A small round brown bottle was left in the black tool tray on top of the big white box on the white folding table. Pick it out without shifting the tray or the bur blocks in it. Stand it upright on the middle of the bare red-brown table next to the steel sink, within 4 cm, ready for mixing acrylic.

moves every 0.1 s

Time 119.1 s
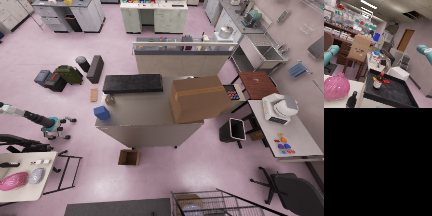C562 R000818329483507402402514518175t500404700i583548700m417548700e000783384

R501499501
R500501494499497500500t500506500i495497500m505497500
R499503483497493501500t500512500i490494500m510494500
R496507468496489502500t500512500i490494500m510494500
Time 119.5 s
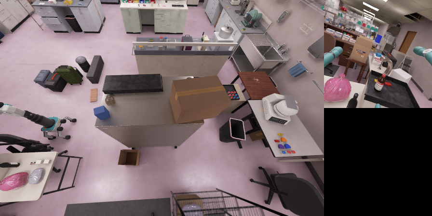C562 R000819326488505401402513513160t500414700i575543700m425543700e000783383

R493510455494485503500t500511500i491495500m509495500
R491513446494481503500t500511500i490495500m510495500
R489515442493479503500t500511500i490495500m509495500
R488516442493478503500t500511500i491495500m509495500
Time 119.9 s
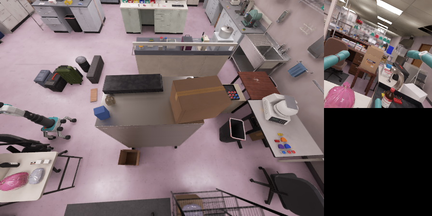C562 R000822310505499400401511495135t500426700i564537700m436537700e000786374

R487517445493478503500t500511500i491494500m509494500
R486517449494478503500t500511500i491494500m509494500
R485517452494479503500t500501500i499499500m501499500
R484517455493480503500t500510500i487493500m513493500
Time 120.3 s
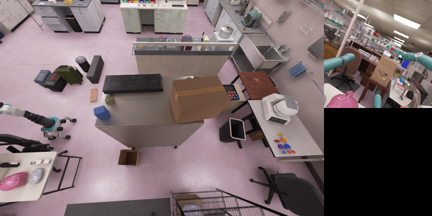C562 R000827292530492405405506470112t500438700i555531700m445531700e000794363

R484517457493480503500t500503500i498499500m502499500
R483517460492480504500i498499500m503499500
R481517461492480505500e436555476
R478518463492481507500e436560480
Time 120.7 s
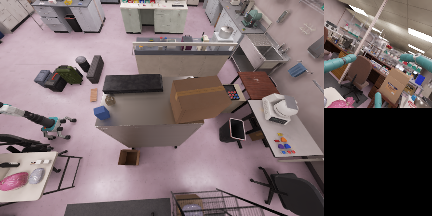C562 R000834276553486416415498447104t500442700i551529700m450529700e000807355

R475519463492482509500e440558487
R473518465492483512500
R472518467493485516500
R472517468496488520500
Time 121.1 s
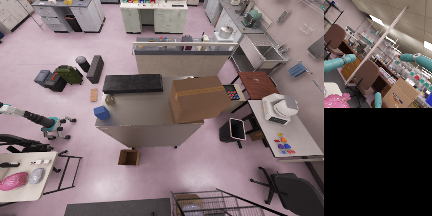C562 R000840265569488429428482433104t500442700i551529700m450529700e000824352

R472515470499491523500
R473511474501494524500
R476508479503497525500
R478505483505499525500
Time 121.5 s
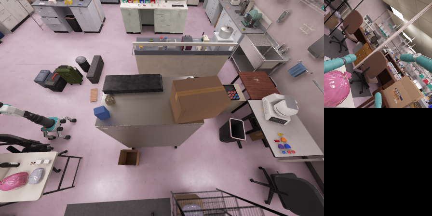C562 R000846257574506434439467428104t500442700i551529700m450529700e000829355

R481502486506500525500
R483501489507501525500
R484501490508502524500
R486499492508502524500e519474504
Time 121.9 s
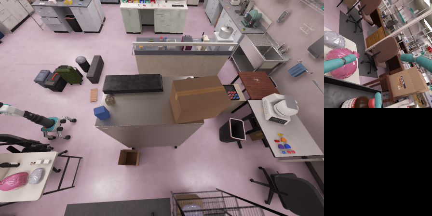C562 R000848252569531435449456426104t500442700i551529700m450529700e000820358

R487499494508503524500e523473504
R487498496508504524500e527472504
R487498497508506524500e531471504
R487498498507507524500e532477500
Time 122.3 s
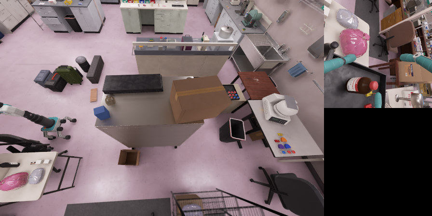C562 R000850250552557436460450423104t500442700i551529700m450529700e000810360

R487498497506508524500e533482497
R488499498506508523500e533486495
R489499498505509521500e533489495
R492499501504508518500e531491495
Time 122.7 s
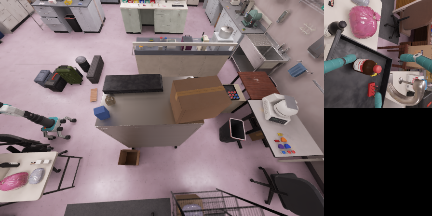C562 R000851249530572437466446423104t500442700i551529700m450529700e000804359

R494499501503507516500
R496499501502505511500
R498498502501503507500
R500498502
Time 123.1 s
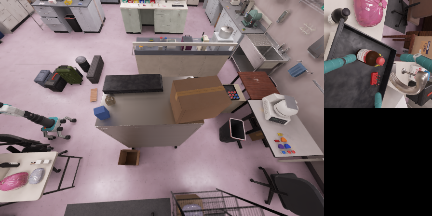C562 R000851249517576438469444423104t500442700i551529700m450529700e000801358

hold
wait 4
R502499502
R503498503
hold
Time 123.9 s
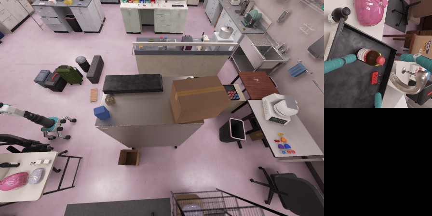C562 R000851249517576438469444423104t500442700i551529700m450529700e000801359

R502498502
hold
hold
R502508494
R502517487t500508499i490494499m510494499
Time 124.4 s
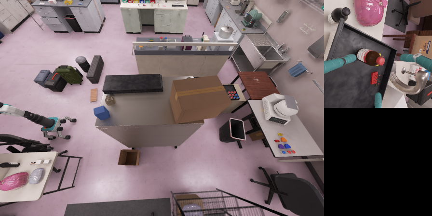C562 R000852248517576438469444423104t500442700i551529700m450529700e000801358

R503529478t500502500i499499500m501499500
R504537472t500503500i497498500m503498500
R505543471i501501500m498501500
R505546472500500500500t500501500
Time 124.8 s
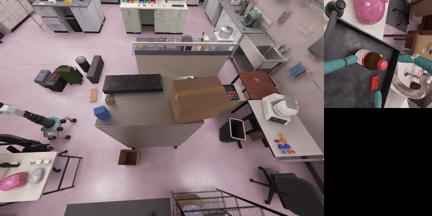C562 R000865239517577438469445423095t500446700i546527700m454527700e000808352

R505547474t500505500i493496500m507496500
R505547477t500502500i499499500m502499500
R505544481t500506500i493496500m507496500
R504539485t500500499i501501500m498501500e502532482
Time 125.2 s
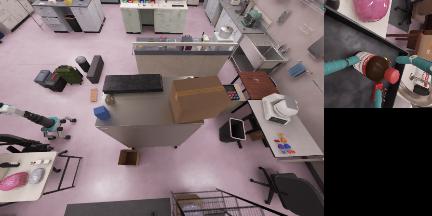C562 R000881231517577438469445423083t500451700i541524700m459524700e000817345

R503530489t500499500
R503522493
R502512497
R502505500
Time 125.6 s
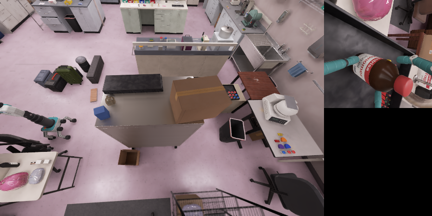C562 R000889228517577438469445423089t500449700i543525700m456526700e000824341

hold
hold
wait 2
Rt500505500i496497500m504497500
hold
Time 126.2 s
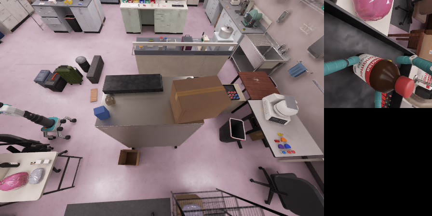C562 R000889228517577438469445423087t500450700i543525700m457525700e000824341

Rt500505500i496497500m504498500
Rt500505500i496498500m505498500
Rt500505500i495498500m504498500
Rt500505500i495498500m504497500
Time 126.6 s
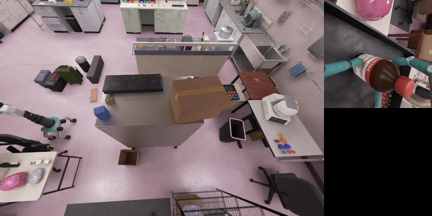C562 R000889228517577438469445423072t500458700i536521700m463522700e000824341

Rt500505500i496497500m504497500
Rt500505500i500499500m505497500
Rt500501500m505498500
Rt500501500i498499500m501499500
Rt500509498i487493497m511494497
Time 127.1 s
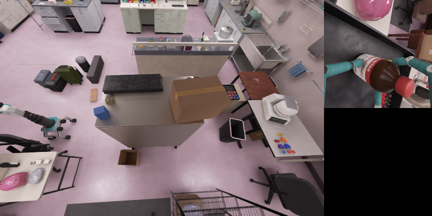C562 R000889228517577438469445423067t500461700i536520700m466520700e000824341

Rt500517496i477488494m520488494
Rt500522495i471484492m527484492
Rt500519496i472487493m528484492
R501494501i474490494m529483492
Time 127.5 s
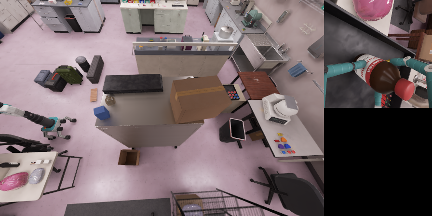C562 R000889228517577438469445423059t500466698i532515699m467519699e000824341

R502486501i474492494m527484493
R502473501i474493494
R502458502t500515497i475494494m529486492
R501445506m533488491
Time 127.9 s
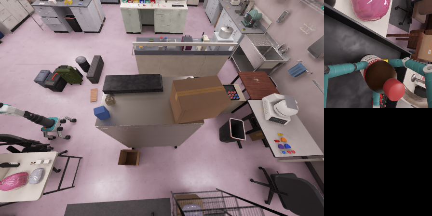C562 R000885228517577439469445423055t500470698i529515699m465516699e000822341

R500436511499499500500m532489492
R501437523500497500500i476495494m532490492
R501446537500496500500e484474519
R502460552500494500500t500511498i475496494m532490492e473472524
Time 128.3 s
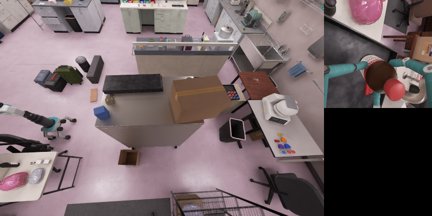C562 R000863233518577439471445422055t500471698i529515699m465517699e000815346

R501473561500494500500e466473528
R501484567500493500500i474496494m532490492e463477528
R501491569500493500500e464481528
R502495570501493501500
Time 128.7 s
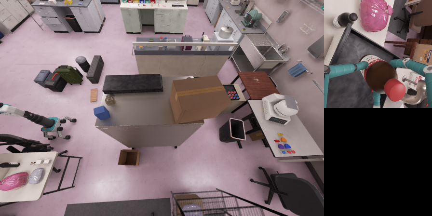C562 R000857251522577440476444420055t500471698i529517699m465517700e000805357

R502497570501494501500t499509498i474496493m533491492
R502498569501494501500
R502499569501494500500t499508498e470491526
R502499569501493500500t499508498m534491491e472492527
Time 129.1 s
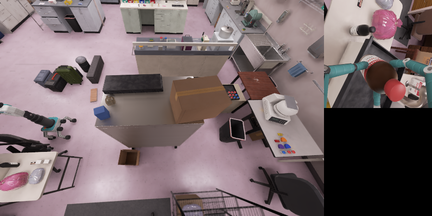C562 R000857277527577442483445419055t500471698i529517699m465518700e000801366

R502499570501493500500t499507499m534492491e473493527
R502500568501493500500t499507499i473496493e473501520
R502500565501494501500t499506499e474506514
R501500557501495501500t499506499
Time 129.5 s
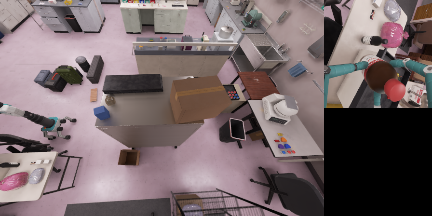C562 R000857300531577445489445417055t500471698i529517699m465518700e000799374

R501500546501496501500t499506499i473497493m534492491
R501499532500497500500t499506499
R501499518t499506499m535493491
R501498508t499506499
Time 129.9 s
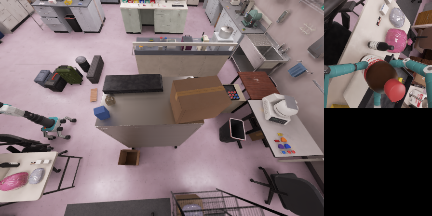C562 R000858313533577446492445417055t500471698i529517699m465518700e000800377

Rt499505499
Rt499505499i473496493
Rt499505499m535493491
Rt499505499
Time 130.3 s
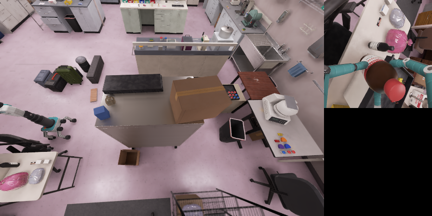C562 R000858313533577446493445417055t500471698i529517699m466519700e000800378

Rt499505499 B499503501
Rt499505499 B498509504
Rt499505499 B497517507
Rt499505499m535493491 B495524509
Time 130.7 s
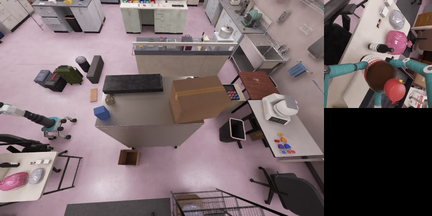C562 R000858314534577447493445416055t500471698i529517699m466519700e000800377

Rt499505499 B494531512
Rt499505499 B492537515
Rt499505499 B491542517
Rt499505499 B489547519
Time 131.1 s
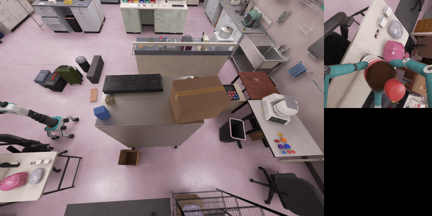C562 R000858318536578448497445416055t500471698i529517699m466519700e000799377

Rt499505499 B488552521
Rt499505499 B487557524
Rt499505499 B486561525
Rt499505499 B485565527
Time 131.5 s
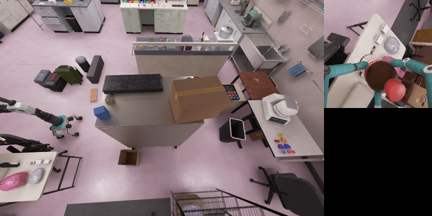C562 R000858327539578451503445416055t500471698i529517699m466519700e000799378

Rt499505499 B484568528
Rt499505499 B484570529
Rt499505499 B483572529
Rt499505499 B483573530
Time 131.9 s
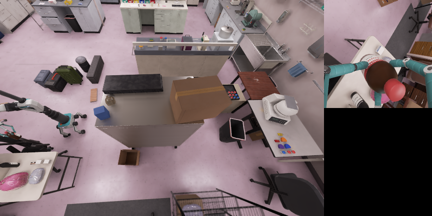C562 R039858341543578454510445417055t500471698i529517699m466520700e000799382

Rt499505499 B483574530
Rt499505499 B483573530
Rt499505499 B483572529
Rt499505499 B483570529
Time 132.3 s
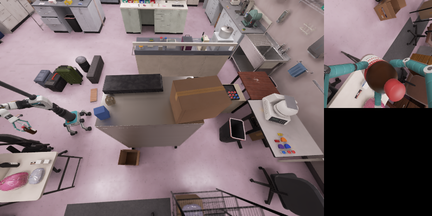C562 R073858357547578458516445418055t500471698i529517699m466520700e000800390

Rt499505499 B484569528
Rt499505499 B485566527
Rt499505499 B486562526
Rt499505499 B486558524
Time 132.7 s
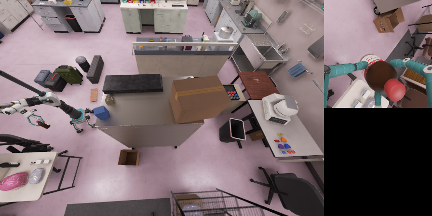C562 R112858378550578462523445420055t500471698i529517699m466520700e000800399

Rt499505499 B487554522
Rt499505499 B489549520
Rt499505499 B491543518
Rt499505499 B492538515
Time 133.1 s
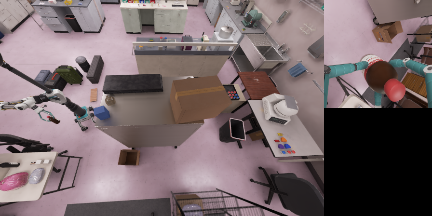C562 R136858395552578465528445421055t500471698i529517699m466520700e009800408

R499498501t499505499 B493532513
Rt499505499 B494525510
Rt499505499m534492490 B496518508
Rt499505499 B498511505
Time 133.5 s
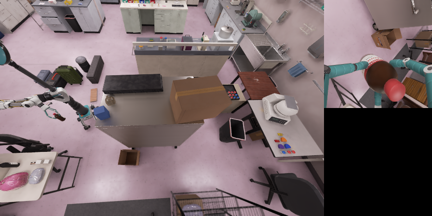C562 R149858404553578467531445422055t500471698i529517699m466520700e021800413

Rt499505499
Rt499505499 B500504503
Rt499505499 B501508508
Rt499505499 B503515514
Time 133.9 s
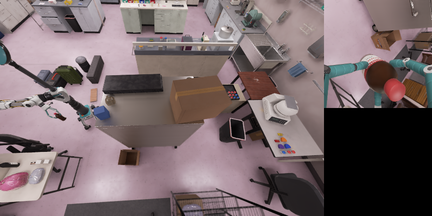C562 R150858405554577467531445422055t500471698i529517699m466520699e025800413

Rt499505499 B504522519
Rt499505499 B504529525
Rt499505499 B505535531
Rt499505499 B506540536
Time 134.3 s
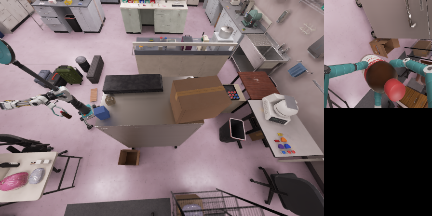C562 R170858415556578472537445425055t500471698i529517699m466520699e045799414

Rt499505499 B507545541
Rt499505499 B507549546
Rt499505499 B507554550
Rt499505499 B507558554
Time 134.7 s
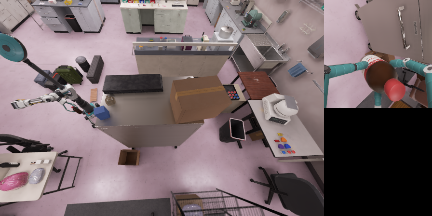C562 R202858434560578479547445430055t500471698i529517699m466520699e078799417

Rt499505499 B508563558
Rt499505499 B508566561
Rt499505499 B508569563
Rt499505499 B508571566
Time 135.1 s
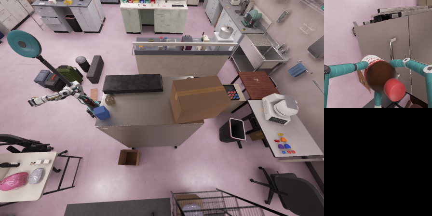C562 R235858463562578488557446438055t500471698i529517699m466520699e121799429

Rt499505499 B509573568
Rt499505499 B509575569
Rt499505499 B509576569
Rt499505499 B509576569
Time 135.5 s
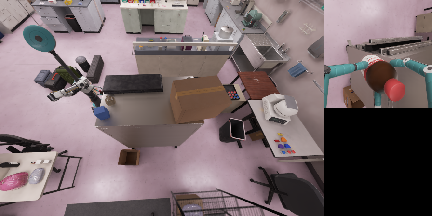C562 R275858512563578502569446452055t500471698i529517699m466520699e166799450

Rt499505499 B509575569
Rt499505499 B508574568
Rt499505499 B508572567
Rt499505499 B508571565
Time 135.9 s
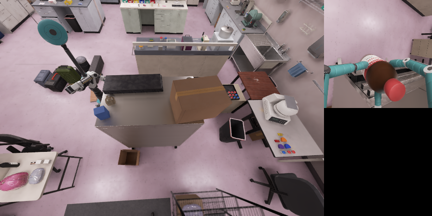C562 R301858564561578515577446467055t500471698i529517699m466520699e206800480

Rt499505499 B508568563
Rt499505499 B508565560
Rt499505499 B508561557
Rt499505499 B507558553
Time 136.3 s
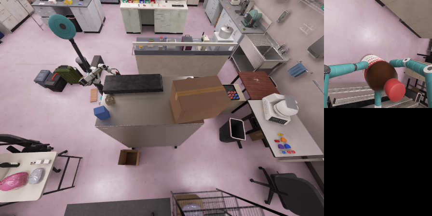C562 R315858612558578525582445481055t500471698i529517699m466520699e236800513

Rt499505499 B507553549
Rt499505499 B507548544
Rt499505499 B506543539
Rt499505499 B505537535
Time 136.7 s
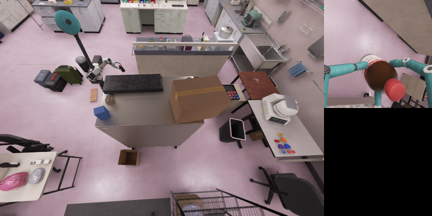C562 R319858646554578532583445491055t500471698i529517699m466520699e254800541

Rt499505499 B505531530
Rt499505499 B504525524
Rt499505499 B503520518
Rt499505499 B502513512
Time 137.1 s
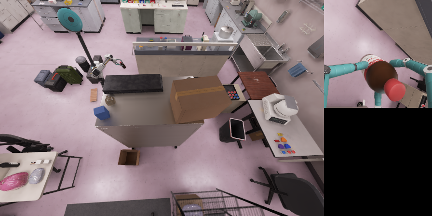C562 R320858671551578537584445498055t500471698i529517699m466520699e263800557

Rt499505499 B501507506
Rt499505499
Rt499505499
Rt499505499
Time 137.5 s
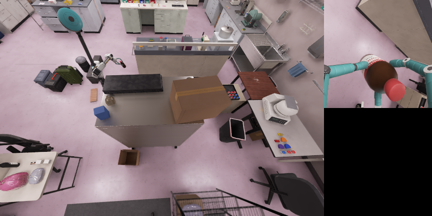C562 R320858674551578537584445499055t500471698i529517699m466520699e264800559

Rt499505499
Rt499505499
Rt499505499
Rt499505499
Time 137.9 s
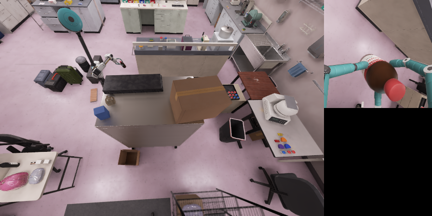C562 R320858674551578538584445499055t500471698i529517699m466520699e264800560

Rt499505499
Rt499505499
Rt499505499
Rt499505499
Rt499505499
Rt499505499
Rt499505499 B502500500
Rt499505499 B506500500
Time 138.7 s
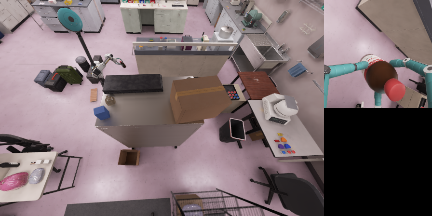C562 R320858674551578537584445499055t500471698i529517699m466520699e264800560

Rt499505499 B511501500
Rt499505499 B515501500
Rt499505499 B519501501
Rt499505499 B523501501
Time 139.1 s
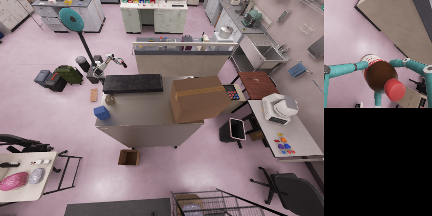C562 R326858675551578538584445499055t500471698i529517699m466520699e270800561

Rt499505499 B528502501
Rt499505499 B532502500
Rt499505499 B535502500
Rt499505499 B538502501
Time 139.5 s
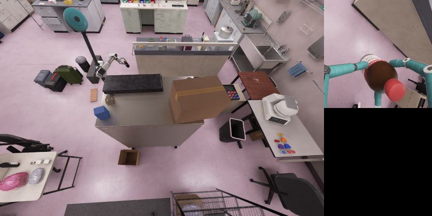C562 R337858677551578538584445499055t500471698i529517699m466520699e283800564

Rt499505499 B542502501
Rt499505499 B546502501
Rt499505499 B550503501
Rt499505499 B553503501
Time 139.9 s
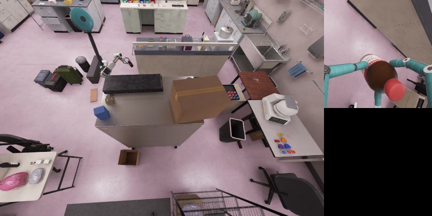C562 R357858681551577538584445500055t500471698i529517699m466520699e302800567

Rt499505499 B556503501
Rt499505499 B559503501
Rt499505499 B562503502
Rt499505499 B564503502
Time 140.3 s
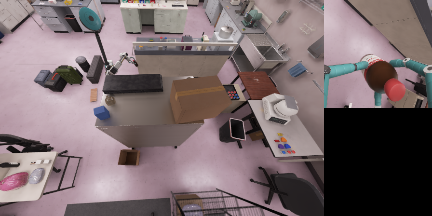C562 R381858685551578538584445500055t500471698i529517699m466520699e327800571

Rt499505499 B566504501
Rt499505499 B569504501
Rt499505499 B571504501
Rt499505499 B573504502
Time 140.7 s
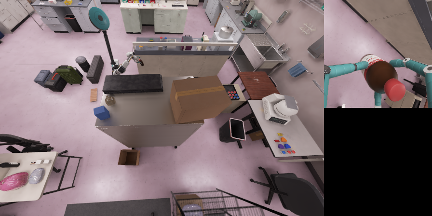C562 R409858691550578538584445500055t500471698i529517699m466520699e355800577

Rt499505499 B574504502
Rt499505499 B575504502
Rt499505499 B576504501
Rt499505499 B577504501
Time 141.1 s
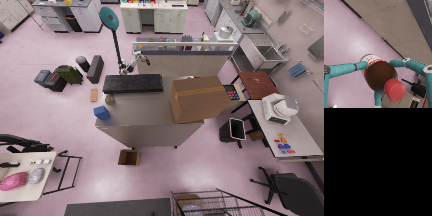C562 R440858697550578538584445501055t500471698i529517699m466520699e387800583

Rt499505499 B578504502
Rt499505499 B579505502
Rt499505499 B579505502
Rt499505499 B579504502
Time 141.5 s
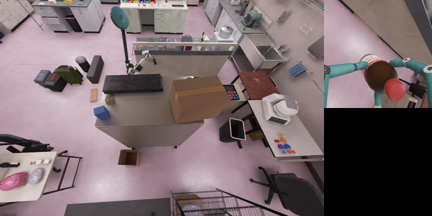C562 R473858704550578539584445501055t500471698i529517699m466520699e420800589

Rt499505499 B578504502
Rt499505499 B578504501
Rt499505499 B577504501
Rt499505499 B576504502
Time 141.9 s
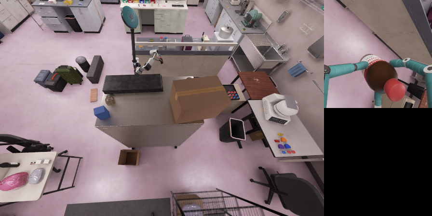C562 R505858711550578539584445502055t500471698i529517699m466520699e453800596

Rt499505499 B574504502
Rt499505499 B573504501
Rt499505499 B572504501
Rt499505499 B570504502
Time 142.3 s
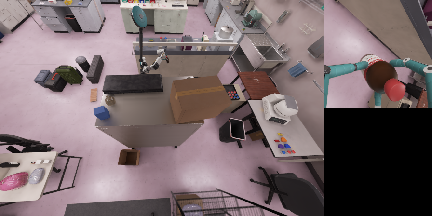C562 R535858717550578539584445502055t500471698i529517699m466520699e483800602

Rt499505499 B568504502
Rt499505499 B566504501
Rt499505499 B563503501
Rt499505499 B560503501
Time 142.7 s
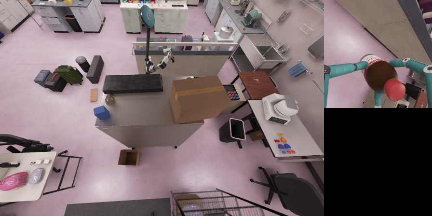C562 R563858724549578539584445502055t500471698i529517699m466520699e511800608

Rt499505499 B557503502
Rt499505499 B555503501
Rt499505499 B552503501
Rt499505499 B548503501
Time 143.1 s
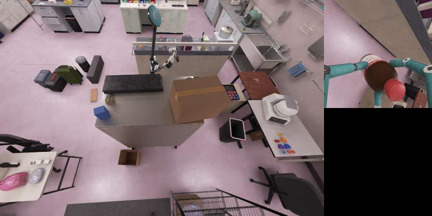C562 R583858728549578539584445503055t500471698i529517699m466520699e534800613

Rt499505499 B544502501
Rt499505499 B541502501
Rt499505499 B537502501
Rt499505499 B533502501
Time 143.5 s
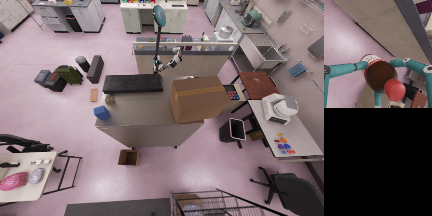C562 R603858732549578540584445503055t500471698i529517699m466520699e552800617

Rt499505499 B529502501
Rt499505499 B526501500
Rt499505499 B522501500
Rt499505499 B517501500
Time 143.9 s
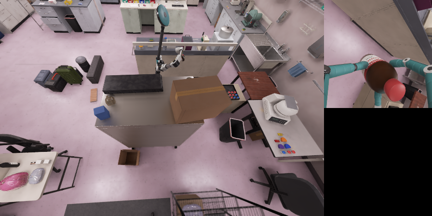C562 R614858735549578540584445503055t500471698i529517699m466520699e563800619

Rt499505499 B513501500
Rt499505499 B509500500
Rt499505499
Rt499505499
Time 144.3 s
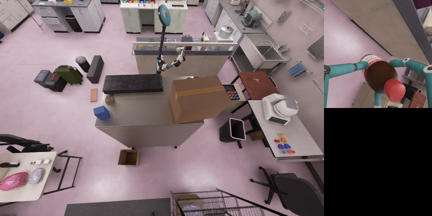C562 R618858736549578540584446503055t500471698i529517699m466520699e567800620

Rt499505499
Rt499505499
Rt499505499
Rt499505499
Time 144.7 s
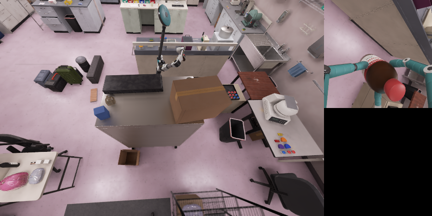C562 R618858736549578540584445503055t500471698i529517699m466520699e567800620

Rt499505499
Rt499505499
Rt499505499
Rt499505499
Rt499505499
Rt499505499
Rt499505499
Rt499505499
Rt499505499 B502500500
Rt499505499 B505500500
Rt499505499 B509501500
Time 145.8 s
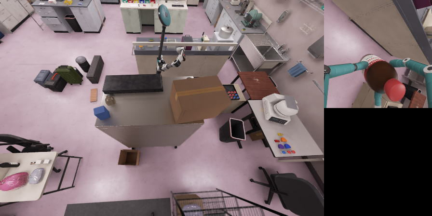C562 R618858736549577540584445503055t500471698i529517699m466520699e568800620

Rt499505499 B512501499
Rt499505499 B516501499
Rt499505499 B520501499
Rt499505499 B523501499
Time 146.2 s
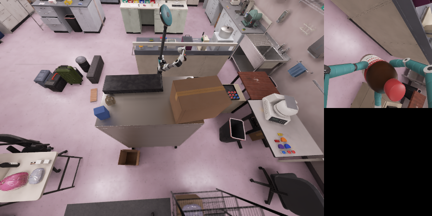C562 R624858737549577540584445503055t500471698i529517699m466520699e574800621

Rt499505499 B526501499
Rt499505499 B530502499
Rt499505499 B533502499
Rt499505499 B536502498
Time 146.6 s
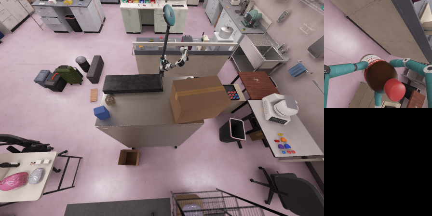C562 R635858739549577540584445503055t500471698i529517699m466520699e585800623

Rt499505499 B539502498
Rt499505499 B543502498
Rt499505499 B545503499
Rt499505499 B548503498
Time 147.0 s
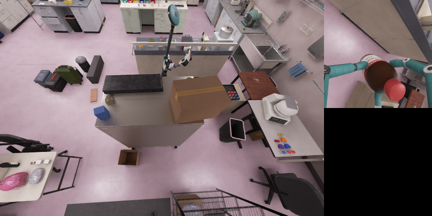C562 R651858741550577539584445502055t500471698i529517699m466520699e602800626

Rt499505499 B551503498
Rt499505499 B554503498
Rt499505499 B556503498
Rt499505499 B559503497
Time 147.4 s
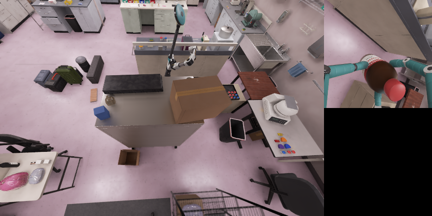C562 R676858746550578539584445502055t500471698i529517699m466520699e623800631

Rt499505499 B561503497
Rt499505499 B563504497
Rt499505499 B565504498
Rt499505499 B568504498
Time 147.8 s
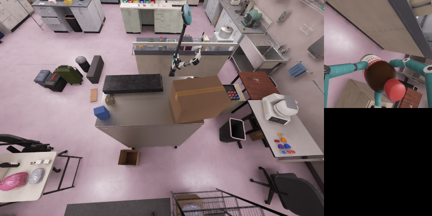C562 R699858749550578539584445501055t500471698i529517699m466520699e649800635

Rt499505499 B569504497
Rt499505499 B571504497
Rt499505499 B572504497
Rt499505499 B574504497
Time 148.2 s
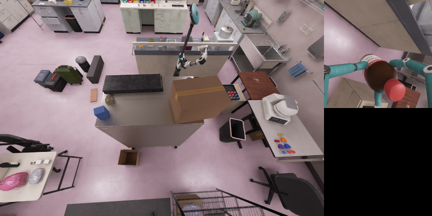C562 R727858754550578538584445500055t500471698i529517699m466520699e677800640

Rt499505499 B575504497
Rt499505499 B576504497
Rt499505499 B577504497
Rt499505499 B578504497
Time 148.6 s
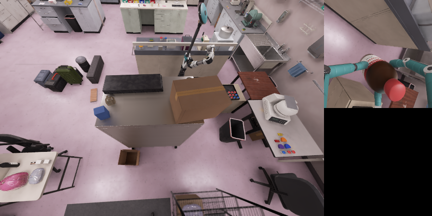C562 R763858758551578538584445499055t500471698i529517699m466520699e708800645

Rt499505499 B578504497
Rt499505499 B579505496
Rt499505499 B579505496
Rt499505499 B579504497
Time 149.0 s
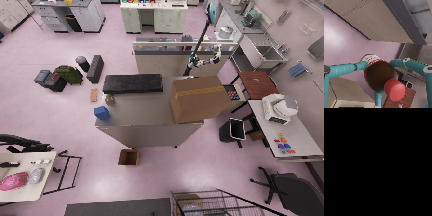C562 R796858763551578537584445499055t500471698i529517699m466520699e739800650

Rt499505499 B579504497
Rt499505499 B579504497
Rt499505499 B579504497
Rt499505499 B578504497
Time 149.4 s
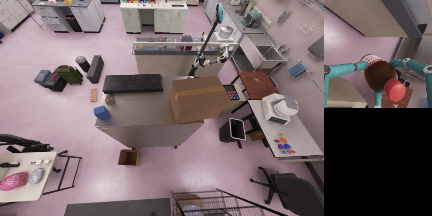C562 R829858767551578537584445498055t500471698i529517699m466520699e772800654

Rt499505499 B578505497
Rt499505499 B577505497
Rt499505499 B576504497
Rt499505499 B574504497
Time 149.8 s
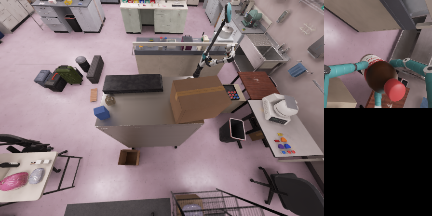C562 R858858770552578536584445497055t500471698i529517699m466520699e803800658

Rt499505499 B573504497
Rt499505499 B572504497
Rt499505499 B571503497
Rt499505499 B569504497
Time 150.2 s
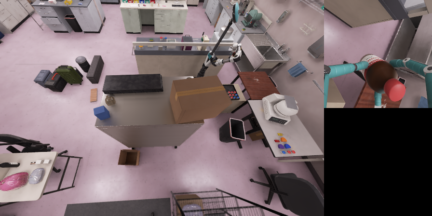C562 R892858773552578536584445496055t500471698i529517699m466520699e832800662

Rt499505499 B566504497
Rt499505499 B564504497
Rt499505499 B562503497
Rt499505499 B561503498
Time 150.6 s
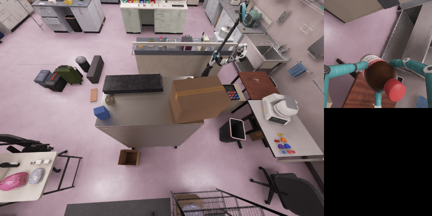C562 R919858776552578535584445496055t500471698i529517699m466520699e858800665

Rt499505499 B558503498
Rt499505499 B555503498
Rt499505499 B552503498
Rt499505499 B550503498
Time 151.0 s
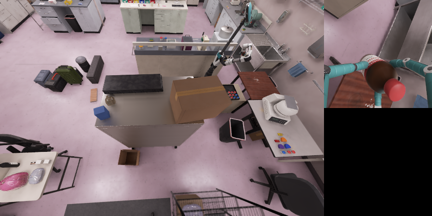C562 R943858778553578535584445495055t500471698i529517699m466520699e881800667

Rt499505499 B548503498
Rt499505499 B545503498
Rt499505499 B541502498
Rt499505499 B538502498
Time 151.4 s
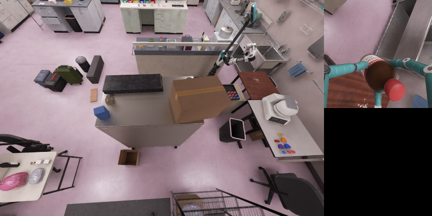C562 R962858780553578535584446495055t500471698i529517699m466520699e900800669

Rt499505499 B535502499
Rt499505499 B532502499
Rt499505499 B528501499
Rt499505499 B525501499
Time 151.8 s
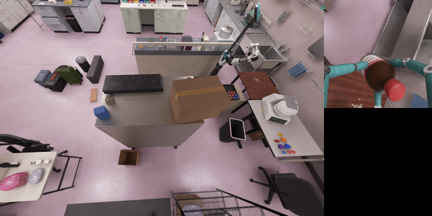C562 R975858780553578534584445494055t500471698i529517699m466520699e913800670

Rt499505499 B522501499
Rt499505499 B518501499
Rt499505499 B514501499
Rt499505499 B511501499
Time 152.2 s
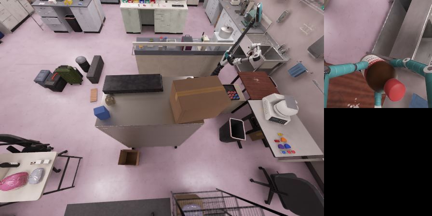C562 R983858781553578534584446494055t500471698i529517699m466520699e921800671

Rt499505499 B508501500
Rt499505499
Rt499505499
Rt499505499
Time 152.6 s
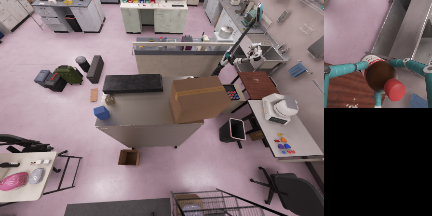C562 R985858781553578534584445494055t500471698i529517699m466520699e923800671

Rt499505499
Rt499505499
Rt499505499
Rt499505499
Rt499505499
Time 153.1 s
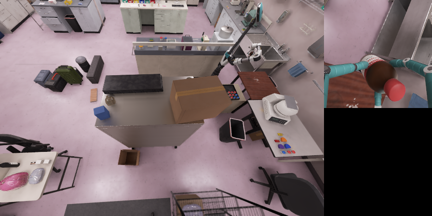C562 R985858781553578534584445494055t500471698i529517699m466520699e923800671

Rt499505499
Rt499505499
Rt499505499
Rt499505499
Rt499505499
R499498500t499505499
R504501493500501500500t499505499
R511505484500503501500t499505499
R520510470500505502500t499505499
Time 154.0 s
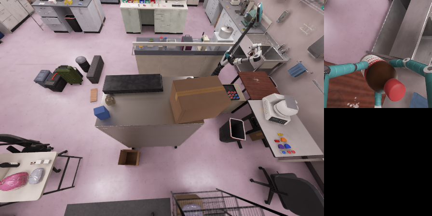C562 R987859778553578533584446493055t500471698i529517699m466520699e923801670

R528514460499507503500t499505499e500521476
R533517453499508503500t499505499e499523474
R535519450499508503500t499505499e499524475
R535520450499508503500t499505499e499525475
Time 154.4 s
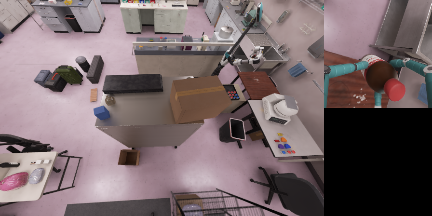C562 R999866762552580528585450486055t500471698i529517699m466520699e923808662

R535520450499508503500t499505499e499524478
R535521450499509503500t499505499e500524480
R536521450499509503500t499505499e500523482
R536521450499509503500t499505499e501522484
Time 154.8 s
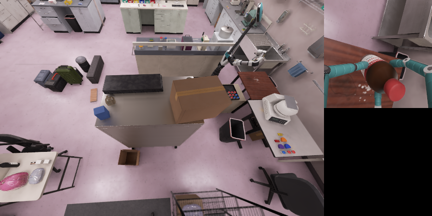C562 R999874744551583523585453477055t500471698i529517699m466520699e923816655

R535522450499508503500t499505499e502521487
R535522450499508503500t499505499e503520489
R534523450499508503500t499505499e504520491
R535523451499509503500t499505499e506519493
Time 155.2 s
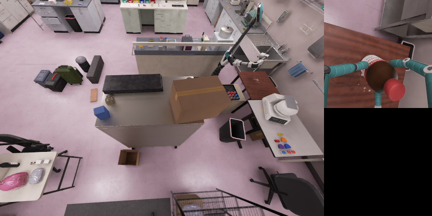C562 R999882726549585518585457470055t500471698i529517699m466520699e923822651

R535524451499509503500t499505499
R535524452499509503500t499505499e511524495
R534525451499508503500t499505499e512527495
R534527452499508503500t499505499e514524499
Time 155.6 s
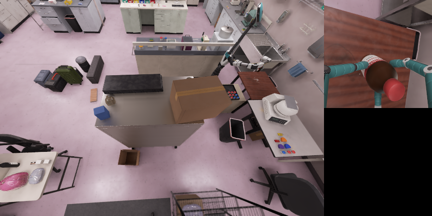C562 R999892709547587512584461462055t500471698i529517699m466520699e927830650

R534528452499508503500t499505499e514519502
R534528453499509503500t499505499
R533528453499509502500t499505499
R533530454499509502500t499505499
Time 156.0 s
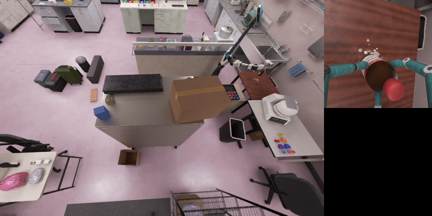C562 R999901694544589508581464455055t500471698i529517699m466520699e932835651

R532532454499508503500t499505499
R532533455499508503500t499505499
R532534456498508503500t499505499
R530535459498508502500t499505499m534491491
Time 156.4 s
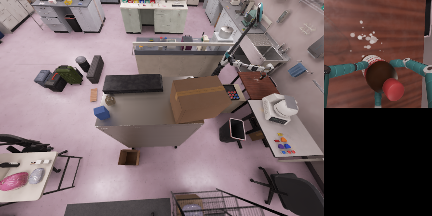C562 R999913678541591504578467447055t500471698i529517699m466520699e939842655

R527534463498508502500t499505499
R521529470499507502500t499505499
R515521478499505501500t499505499
R508511488t499505499
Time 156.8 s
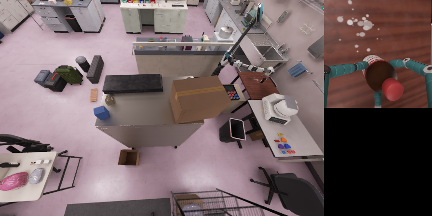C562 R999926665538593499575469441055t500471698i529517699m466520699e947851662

R502503495t499505499
Rt499505499
Rt499505499
Rt499505499
Rt499505499
Rt499505499
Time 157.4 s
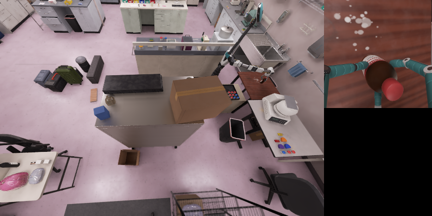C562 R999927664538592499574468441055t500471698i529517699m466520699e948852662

Rt499505499
R498495501t499505499
Rt499505499
Rt499505499
Rt499505499
R497496502t499505499
Rt499505499
Rt499505499
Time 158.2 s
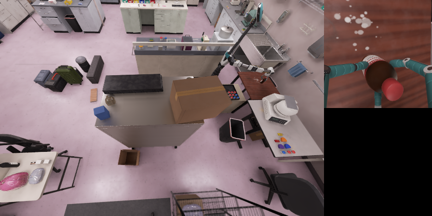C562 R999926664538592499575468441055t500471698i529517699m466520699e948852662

R500500499500502501500t499505499
R504508495501504503500t499505499
R507516493501505504500t499505499
R508523492502506504500t499505499
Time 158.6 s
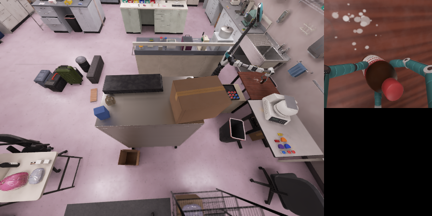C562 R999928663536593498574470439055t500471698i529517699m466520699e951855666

R506523494501505503500t499505499
R503520496t499505499
R500514499t499505499
R499509500t499505499
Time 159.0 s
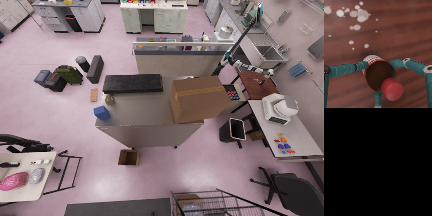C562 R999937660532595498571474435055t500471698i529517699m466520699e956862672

R498507501t499505499
R497506501t499505499
R496505501t499504499
Rt499504499
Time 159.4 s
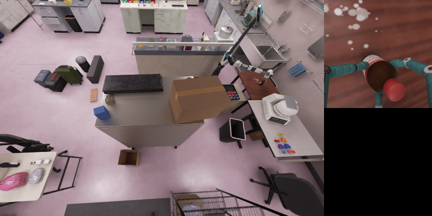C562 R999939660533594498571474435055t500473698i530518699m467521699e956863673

Rt499503500
Rt499503500
Rt499503499
Rt499504499
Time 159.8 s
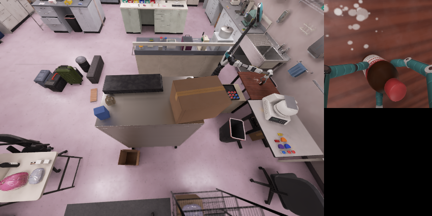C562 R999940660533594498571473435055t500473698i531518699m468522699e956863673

R497504501500500501500t499503499i479494495m524491494
Rt500501500i492499499m508497499
Rt500499500i500501500m499500500
Rt500499500i500501500m498501500
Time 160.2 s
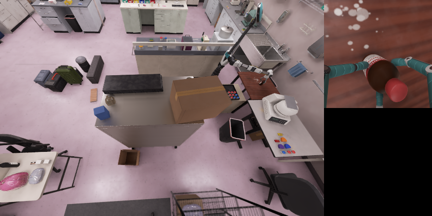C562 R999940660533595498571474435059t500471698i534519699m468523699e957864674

Rt500498500i500501500m498501500
Rt500498500i500501500m498501500
Rt500492501i503503500m495502501
Rt500485501i509506500m490504501
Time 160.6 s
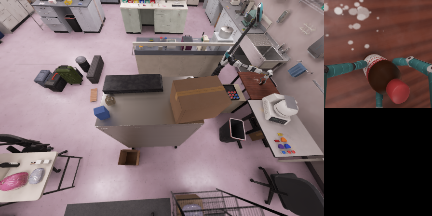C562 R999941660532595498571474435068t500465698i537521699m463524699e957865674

Rt500483501i512508500m488504500
Rt500488501i507504500m493502500
Ri501500500m498500500
Rm502498500
R496497502t500496500i501501500m499500500
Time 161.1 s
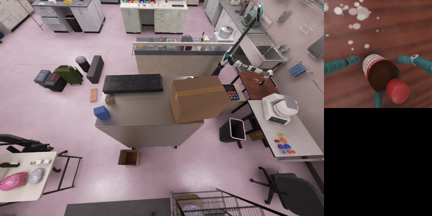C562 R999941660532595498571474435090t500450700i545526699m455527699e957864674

R494491502t500491500i507504500m493503500
R491484502t500486500i512507500m488506500
R486473502t500489500m490506500
R481464502
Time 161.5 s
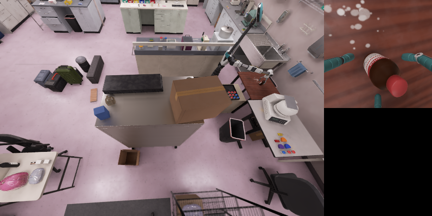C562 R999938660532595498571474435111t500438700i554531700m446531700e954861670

R472456502500500496500m498501500
R464450502500500492500
R455448502500500487500
R449449503500500483500
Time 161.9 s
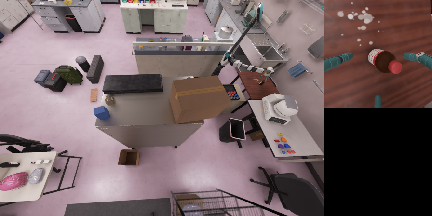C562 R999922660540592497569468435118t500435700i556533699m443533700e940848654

R446454506500499482500
R446459507500499482500
R453467507500499485500
R463475506500500488500
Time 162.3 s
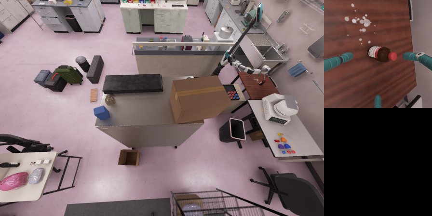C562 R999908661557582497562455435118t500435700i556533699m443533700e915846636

R477485505500500493500
hold
hold
hold
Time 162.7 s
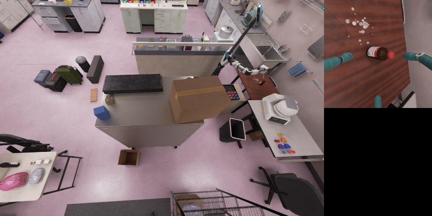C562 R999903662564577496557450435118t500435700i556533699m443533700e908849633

hold
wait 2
R499499500
hold
R499499500
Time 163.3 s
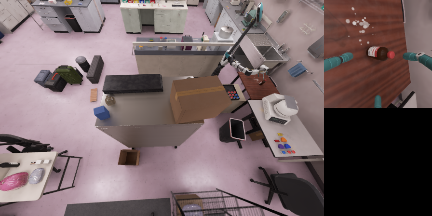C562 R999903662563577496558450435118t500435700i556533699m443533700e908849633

R499499501
hold
hold
hold
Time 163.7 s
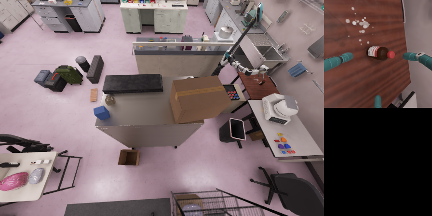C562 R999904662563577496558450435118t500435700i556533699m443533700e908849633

hold
hold
hold
hold
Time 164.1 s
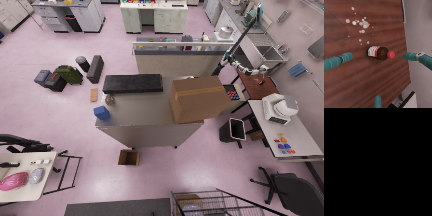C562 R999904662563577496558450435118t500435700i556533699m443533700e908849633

done
